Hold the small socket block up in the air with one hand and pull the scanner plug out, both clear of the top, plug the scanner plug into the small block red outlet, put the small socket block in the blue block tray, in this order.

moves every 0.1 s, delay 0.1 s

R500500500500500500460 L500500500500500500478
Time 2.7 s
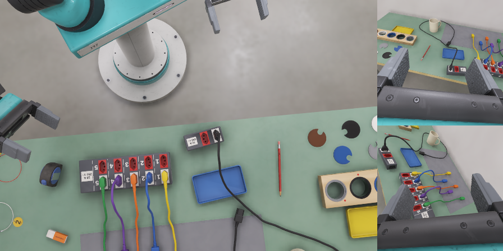C583 R422660258584523451475435428094 L527652320527521406404510474094

R505503502503501500460 L502500499500500497500
R514507504507502499460 L506501497501501492500
R524512507512502499460 L510502496502501488500
R531516509516503499460 L512503495502502484500
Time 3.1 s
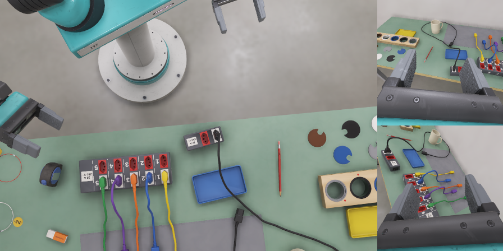C583 R426662259583525451473441424071 L529652319528520406405518475072

R535517510517504500468 L514504494502502481500
R538518511518505500500 L515504493503502481500
R539519511518506501500 L515503493503502481500
R539519511517506502500 L514503493502502481500
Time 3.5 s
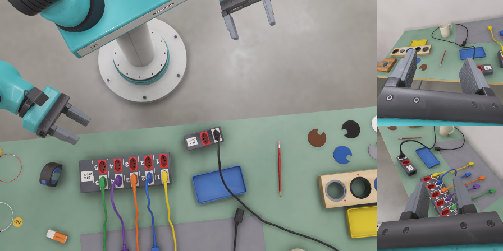C583 R442669264580537454468462413037 L535654316530516406413544479072

R539519512516507502500 L515503493502502481500
R540520512516508503500 L515503493502502481500
R541521512515509503500 L515503493502502481500
R543521512514510504500 L515504493502502481500
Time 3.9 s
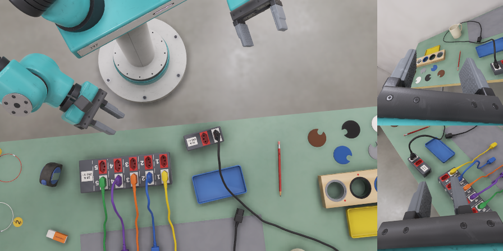C583 R459678268574551456458482411034 L541655313531510405428568484072

R543522513514511505500 L515504493502503481500
R543521513512512504500 L515503493501503482500
R543521512510514504500 L515504493501503482500
R544520511508515504500 L516504493501503482500
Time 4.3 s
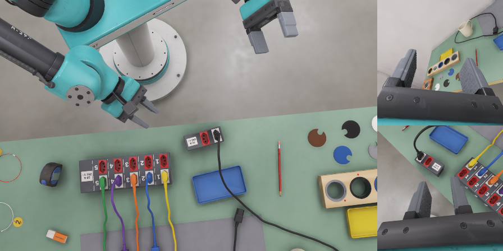C583 R478687274562564455444496417034 L548656310528504404449585488072

R544521511507516504500 L516505491501503481500
R543521511506517504500 L515505490501503481500
R543520511504518503500 L513507489501504481500
R542519510502518502500 L512507488500505481500
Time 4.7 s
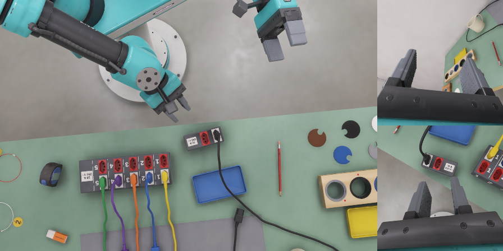C583 R497696278546572448425500434034 L554658306524498403475596492072

R539519508501518501500 L510509487500506482500
R533520504500518501500 L507509486500506482500
R526522498500518500500 L505511485499506482500
R518524490499518500500 L503512485499507483500
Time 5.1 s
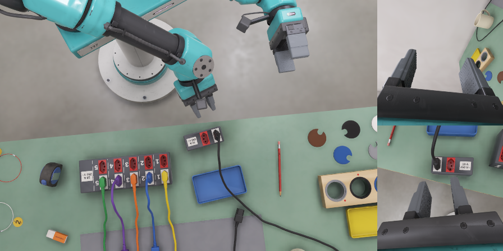C583 R513705281529574439410500457034 L558662300514492401502600493072

R511523485499514500500 L500511485499508483500
R507522484500508500500 L499512484498508483500
R503516487500504500500 L498509488498507487500
R501507494 L499505495
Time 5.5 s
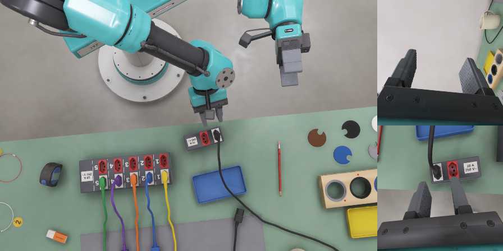C583 R518715275518573434404500474034 L558667293500488401526596489072

R500501499 L500501499499501499500
L500500500
hold
R504508495502500501500 L499502497499502496500
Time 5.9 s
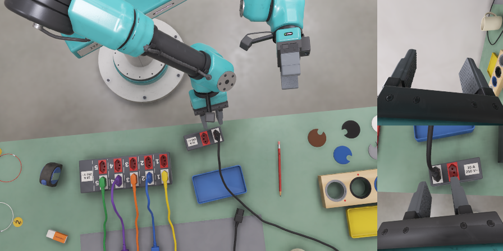C583 R518716274517573434403500474034 L558668292498487401528595487072

R513521486507499502500 L499508490498506490500
R515528479508499502500 L498512485496508485500
R511523478 L496512485494509484500
R508517480501500500500 L497512485494509484500
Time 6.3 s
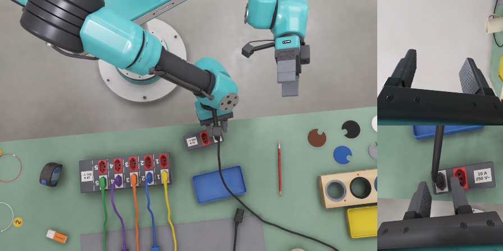C583 R522724268516579440404499473034 L557671288487484402542588480072

R505511485 L497512485493509485500
R502507490 L497509489494508489500
L499505495497504495500
hold
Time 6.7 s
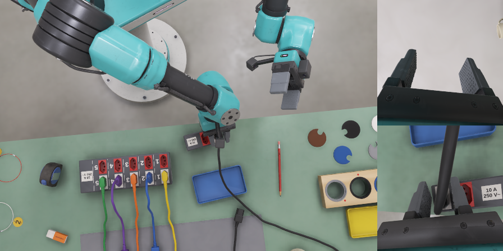C583 R524729262516579440404500474034 L556676282472479406554577466072

hold
hold
R500501501500500500466 L499505494497504494500
L497510488493508488500
L497512486491509486500
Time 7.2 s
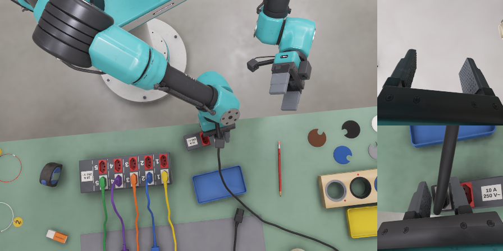C583 R524729262516579440404500474031 L556676281469478408557574464072

R499499500 L497511487490509486500
R500488500 L497512487490509486500
R500476500501500498500 L497511488489509486500
R502472500502498491500 L498511488489509487500
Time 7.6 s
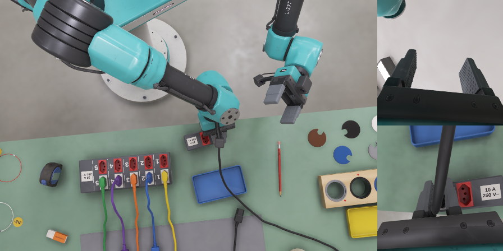C583 R524727262516579440404500474016 L554681275452474416564555446072

R502474500502497485500 L498511488489509487500
R502476499503497482500 L497510489489508487500
R502475498504497482500 L497511489488509487500
R501477495504497483500 L498511489489509488500
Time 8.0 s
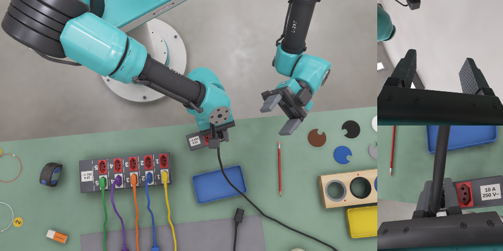C583 R525716262533576444406519471016 L553686270436472429565531430072

R501477492505497482500 L498511489489508488500
R499479488506497482500 L498509491490507490500
R498480485506497482500 L499507493492505492500
R497483482506498482500 L500503497496503496500
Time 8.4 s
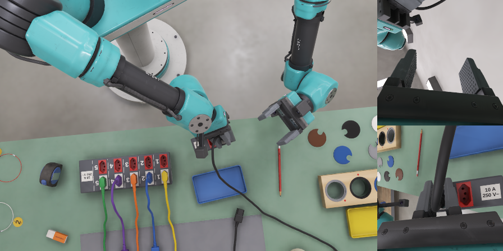C583 R525706259555568451416545469016 L552690265423474442559507419072

R497484480507498482500 L499501498499501499500
R497486478508497483500 L494502494
R496486477508496484500 L488503487
R495486476509496483500 L482504481
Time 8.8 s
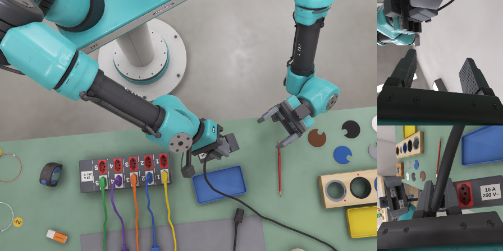C583 R524700251573556461432568472016 L551691264421474445557502418072

R495486477509495484500 L478504478
R495486476508494485500 L477505476
R495485476509493485500 L477506475
R495485476509492485500 L477506476
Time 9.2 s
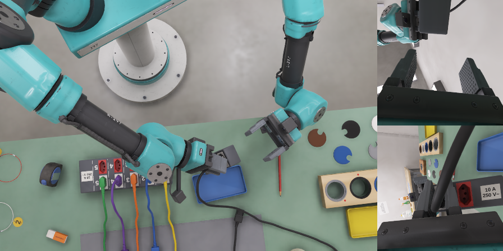C583 R521694241587542474453585478016 L542693254421474445557502418072

R495486476508492486500 L477505476
R495487478507492488500 L480504479
R496490484505493491500 L485503485
R498494491 L492502492
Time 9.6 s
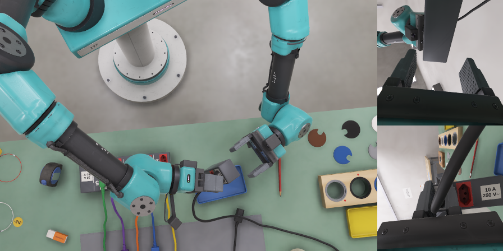C583 R519688231596526489473595485016 L532696244421474445557502418072

R499498497501499498500
R500500500
hold
hold
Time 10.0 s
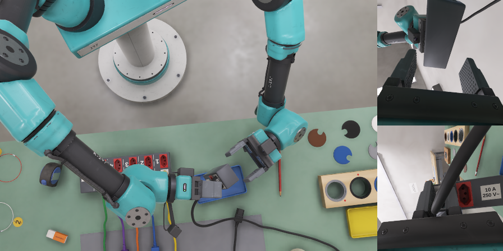C583 R518687229597522493477597487016 L530696242421474445557502418072

hold
L488493493
L475487487
L473488485
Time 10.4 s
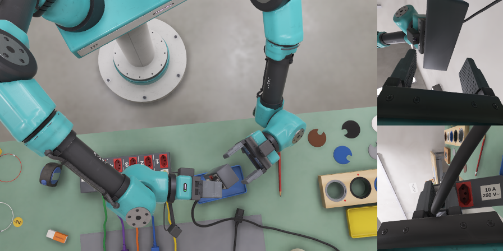C583 R518687229597522493477597487016 L526694240421474445557502418072

L479492486
L484494488
L488496492
L494498496
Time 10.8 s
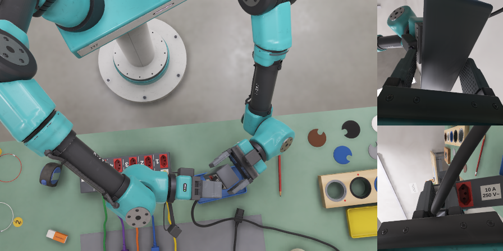C583 R518687229597522493477597487016 L518691235421474445557503418072

hold
hold
L500500500
L500500500500500500460
L500500500500500500460
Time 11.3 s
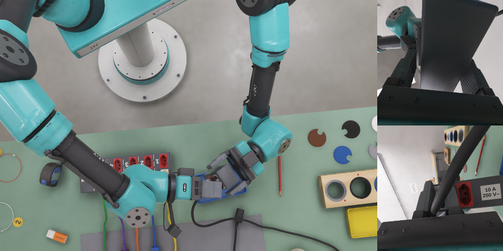C583 R518687229597522493477597487016 L517690234421474445557503418072

L500500500500500500460
R498499499 L502500501500500501460
R496498497 L504501502500499501460
R495498496 L506502503499499501490
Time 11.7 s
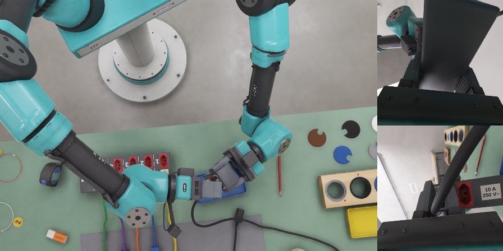C583 R518687228597522493477597487016 L517690234421474445557503418050

R493497495 L508502504499499501490
R491496494 L509502505499499501490
R490496493 L511503507
R489496492 L512504507500500501500
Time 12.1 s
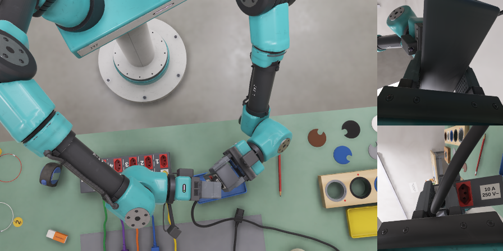C583 R518687228597522494477597487017 L517691235421474444557503418050

R490496492 L512503507501500500500
L508502505
hold
hold
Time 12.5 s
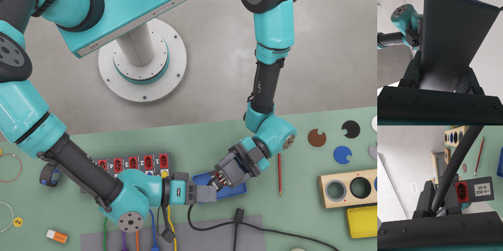C583 R515686226597522493477597487016 L520692237421474444557503418050

hold
R496498497
R493497495 L500500500497499498500
R494498496 L500500500485496489500
L500500500472492480500
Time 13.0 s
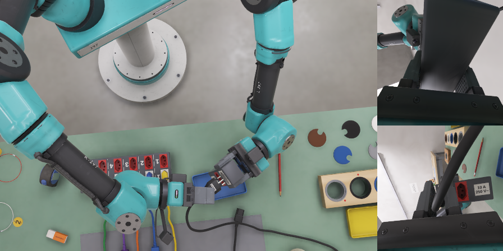C583 R513685225597522493477597487016 L520692237421474444558501418050

L500499500464488474500
L500499500461487472500
L500499500459487471500
L500500500458487470500
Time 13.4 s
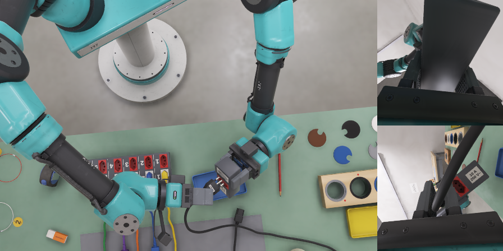C583 R513685225597522493477597487016 L520692237421474444559444442050

L500500500458487470500
L500500500459487471500
L500500500458487471500
L500500500459487471500
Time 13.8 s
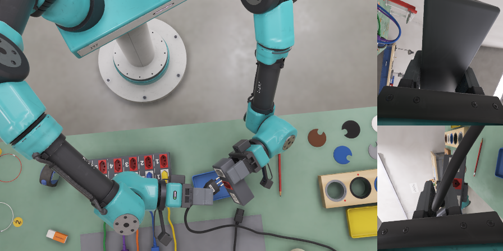C583 R513685225597522493477597487016 L520692237421474444530405502050

L500500500459486470500
L500500500458487470500
L499500500459487471500
L500500500459487471500
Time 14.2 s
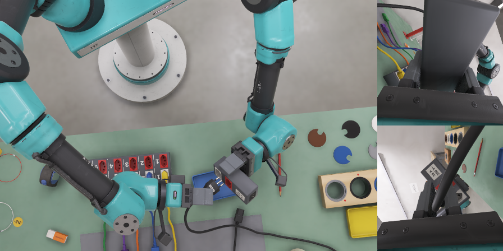C583 R513685225597522493477597487016 L520692237421474444483422560050

L500499500460487472500
L500500500462488473500
L499500500471491479500
L500499500485495489500
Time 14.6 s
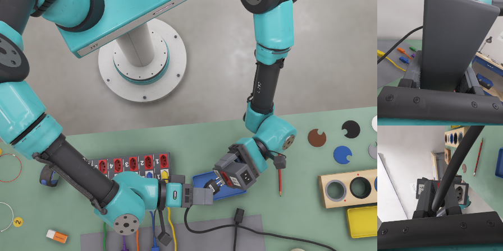C583 R513685225597522493477597487016 L520692237421474444447481583050

hold
L500500500
hold
R501499501 L499500499
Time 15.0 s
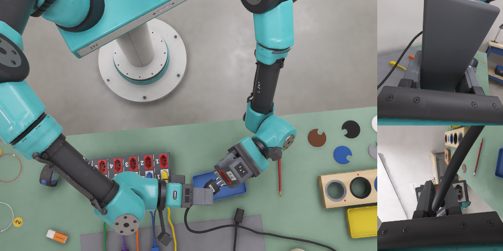C583 R513685225597522493477597487016 L520692237421474444443498582050

R503498503499501500500 L497499498
R504497504 L495498497
R505499504 L495498496
R505501504 L495498496
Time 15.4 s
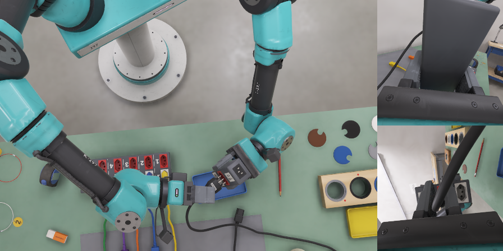C583 R514684226597522492477596486016 L519691236421474444443497582050

R505502503 L496498497
R503501502 L497498498
R502501501
hold
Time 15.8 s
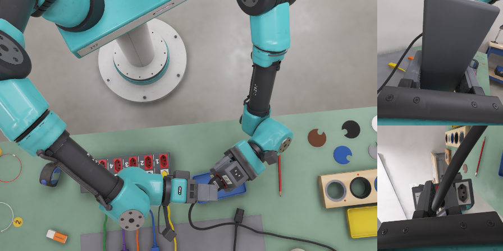C583 R515685227597522492478597487016 L518691235421474444443497582050

hold
R503501502 L497499498
R505502504 L495498496
R507502505 L493498496501501499500
R508502506 L492497495
R508503506 L492498495501501498500
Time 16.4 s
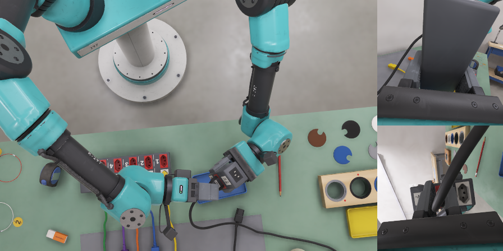C583 R516685227597522492477596486016 L517690234421474444443497582050

R508503507 L491498494
R509504507 L490497494
L490497494502500498500
R509504508
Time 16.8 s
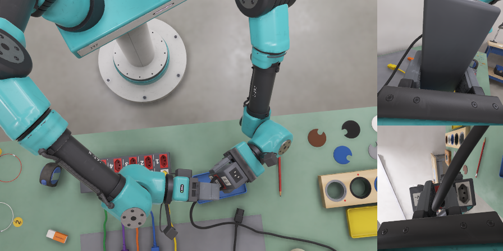C583 R517685227597521491477596486016 L517690234421474445444498583050

hold
R507503506 L492498496501500499500
R504502503 L494499497500500500500
R501501501 L497499499500500500500
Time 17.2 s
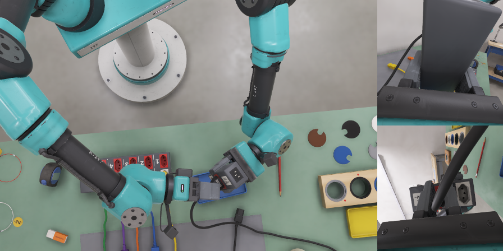C583 R517685228597522491477596486016 L517690234421475445443497582050

R499500499 L500500501500500500500
R498499499
L501500501500500501500
hold
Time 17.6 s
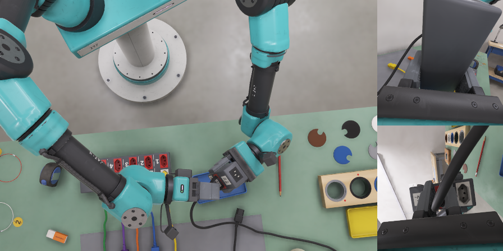C583 R517685228597522492477596486016 L516690234421475444443497582050

R499500499
R499500499 L501500500
R502501500 L499499499500500500500
R505501502 L496498497501500499500
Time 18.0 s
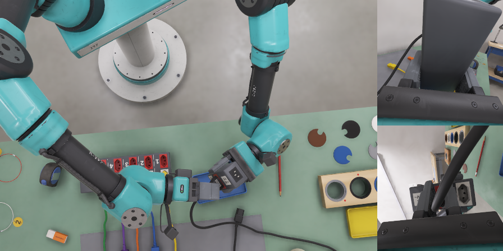C583 R517685228597522492477596486016 L516690234421474444443497582050

R507502504 L494498496501500498500
R509503506 L491498495501501498500
R510504507 L490497494501501498500
R510504507 L488497493
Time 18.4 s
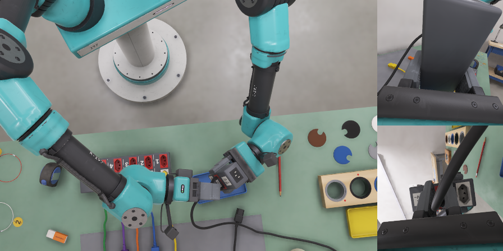C583 R517685228597522491477596486016 L517690234421475444443497582050

R509504507
L489497494
hold
hold
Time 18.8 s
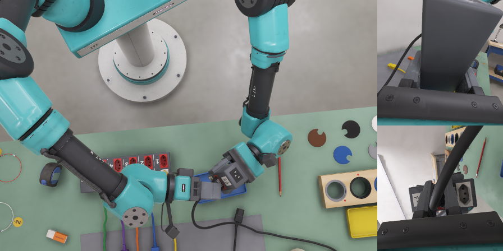C583 R517685228597522491477596486016 L516690233421475445443497582050

R506503505 L492498496
R502502503 L496499499500500500500
R499501500 L499500501
R496499498 L503500503499500501500
R495499497 L504500503499500502500
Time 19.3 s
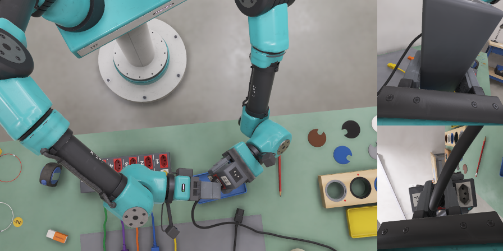C583 R517685228597522492477596486016 L516690234421475444443497582050

hold
R496499497
hold
L504500502499500501522
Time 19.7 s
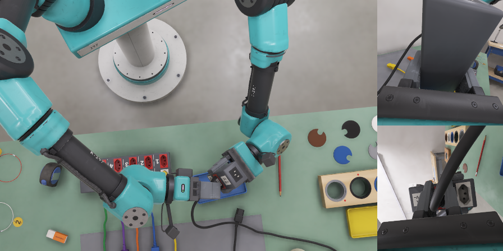C583 R517685228597522493477596486016 L516690234421475444443497582050

R498499498 L502500501
R501500501 L499500499
L498500499500500500500
R499499500 L501500501
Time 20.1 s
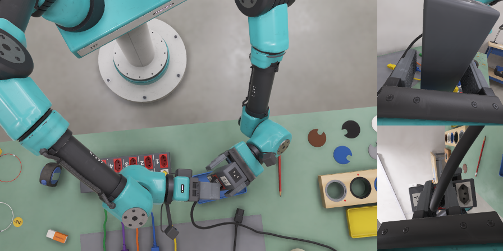C583 R517685228597522492477596486016 L516690234421474444443497582072

R491496493500501500500 L510503507
R485493485498503500500 L519506514
R489493478494507501500 L530507523
R497495473490512502500 L536506529
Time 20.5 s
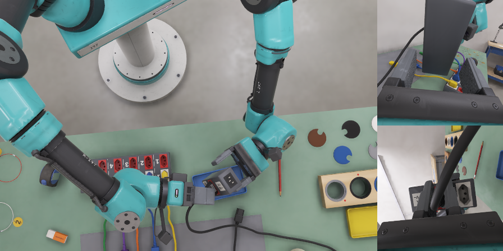C583 R513683224597522488476596485016 L522692238421474444443497582072

R505497471488514504500 L536502532
R509499469488514505500 L536496535
R513500470488513505500 L535494536
R515501470488513506500 L534492536
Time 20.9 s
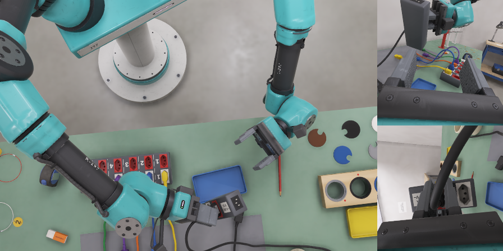C583 R515682211591524466467591474016 L538692252421474444443497582072

R518503471489513507500 L531491537
R519507472490514508500 L530489539
R520514475491513510500 L527488541
R521519479492512512500 L524486542
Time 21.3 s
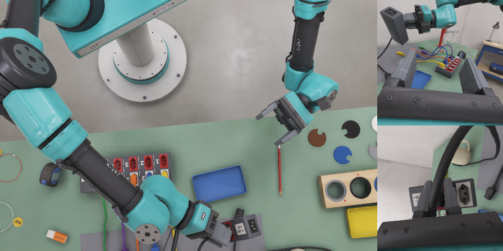C583 R522685198579527445451581468016 L551688268421474444443497582072

R520524485494512513500 L521486542
R519529490496511515500 L521485542
R518532495498509516500 L522485543
R515533499499508516500 L520487541
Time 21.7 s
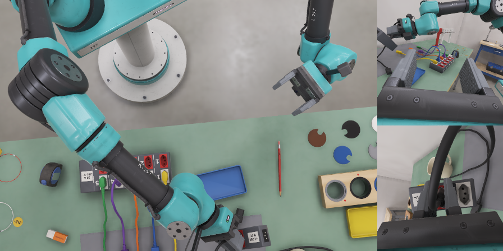C583 R531696193563537431430566472016 L561681287421474444443497582072

R513533504501507517500 L518488536
R511532510502506518500 L514491528
R504528515503504517500 L507495514
R500522521504502517500
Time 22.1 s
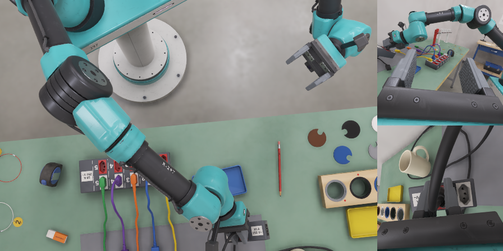C583 R535710195544552427413546481016 L568677301421474444443497582072

R494517525506501518500 L500499500
R491512527507501518500
R488507528507500517500
R487505528507499516500
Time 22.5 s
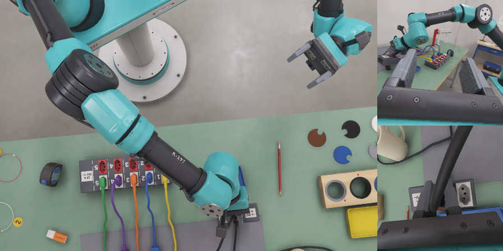C583 R532717206527567431404523485016 L569677301421474444443497582072

R485503529507499515500
R484502532506500513500
R484502531503500508500
R486501527
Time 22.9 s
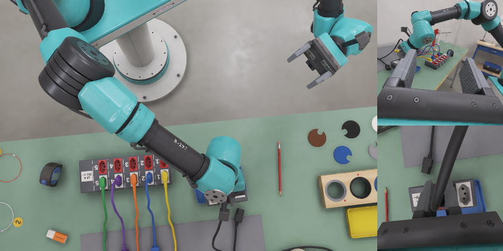C583 R526718219512577437401504486016 L568677301421474444443497582072

R492501518
R498499506
hold
hold
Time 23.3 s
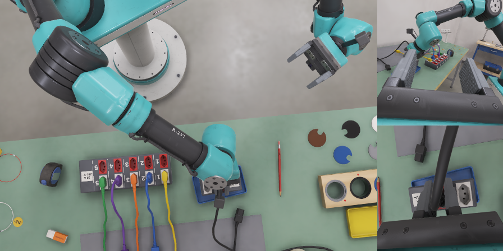C583 R523719225511577438401503486016 L568677301421474444443497582072

R500500500
R500502500
R500511500500499501500
R500521500499498502500
R500520500
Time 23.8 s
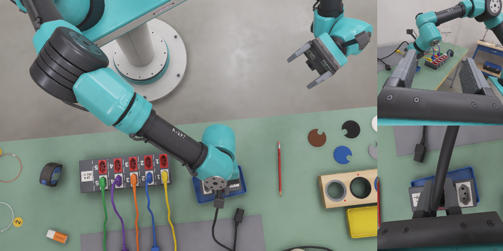C583 R523721225511577438401503485016 L568677301421474444443497582072

R500514500499498501500
R500505500
hold
hold
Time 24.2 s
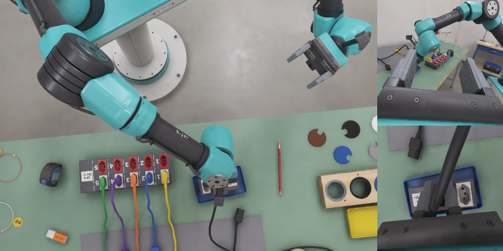C583 R523727225512577437402501483016 L568677301421474444443497582072

R500501500500500500528
hold
hold
hold
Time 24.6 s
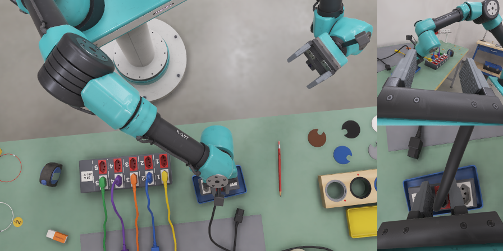C583 R523727225512577437402501483031 L568677301421474444443497582072

hold
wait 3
R500500501
R500499504
R499499508
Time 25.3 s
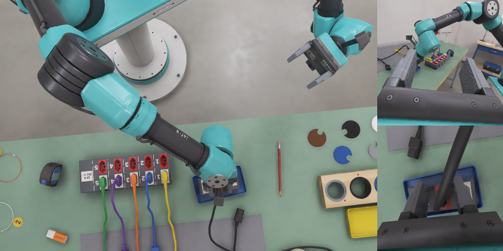C583 R523727225512577437402501483044 L568677301421474444443497582072

R497498514
R496498518
R496497521
R497498520
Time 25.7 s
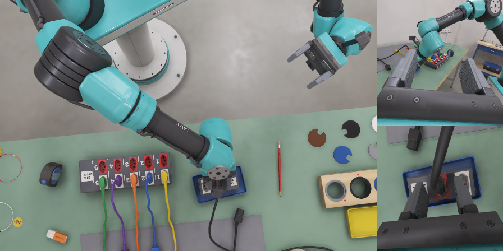C583 R522726230512577437402501483044 L568677301421474444443497582072

R498498513
hold
hold
R500500500
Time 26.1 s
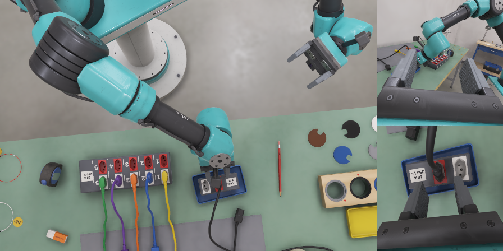C583 R521726236512577437402501483044 L568677301421474444443497582072

R499499503
R497491517499500500500
R495480529498500500500
R496466525496500500500
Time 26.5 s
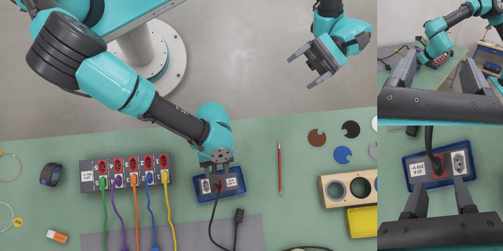C583 R520723241512576436402501483044 L568677301421474444443497582072

R497457512495501499500
R499451506495501499500
R499453504495500500500
R500470502
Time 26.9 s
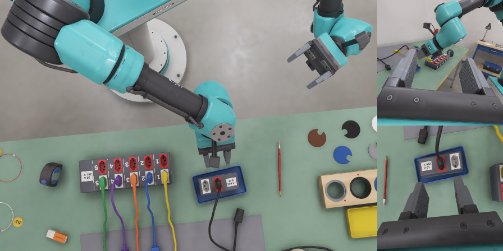C583 R520704246512571431401501483044 L568677301421474444443497582072

R500490501499500500500
hold
R500500500
hold
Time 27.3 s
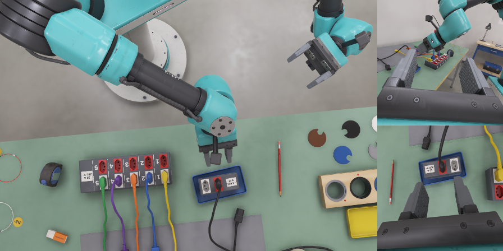C583 R519699247512570430401500483044 L568677301421474444443497582072

hold
hold
hold
hold
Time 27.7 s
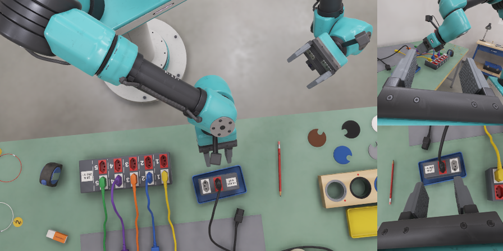C583 R519699246512570430401500483044 L568677301421474444443497582072

hold
hold
hold
hold
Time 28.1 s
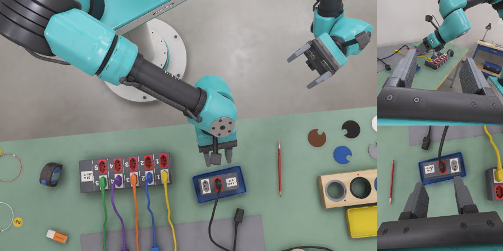C583 R519699246512570430401500483044 L568677301421474444443497582072

done
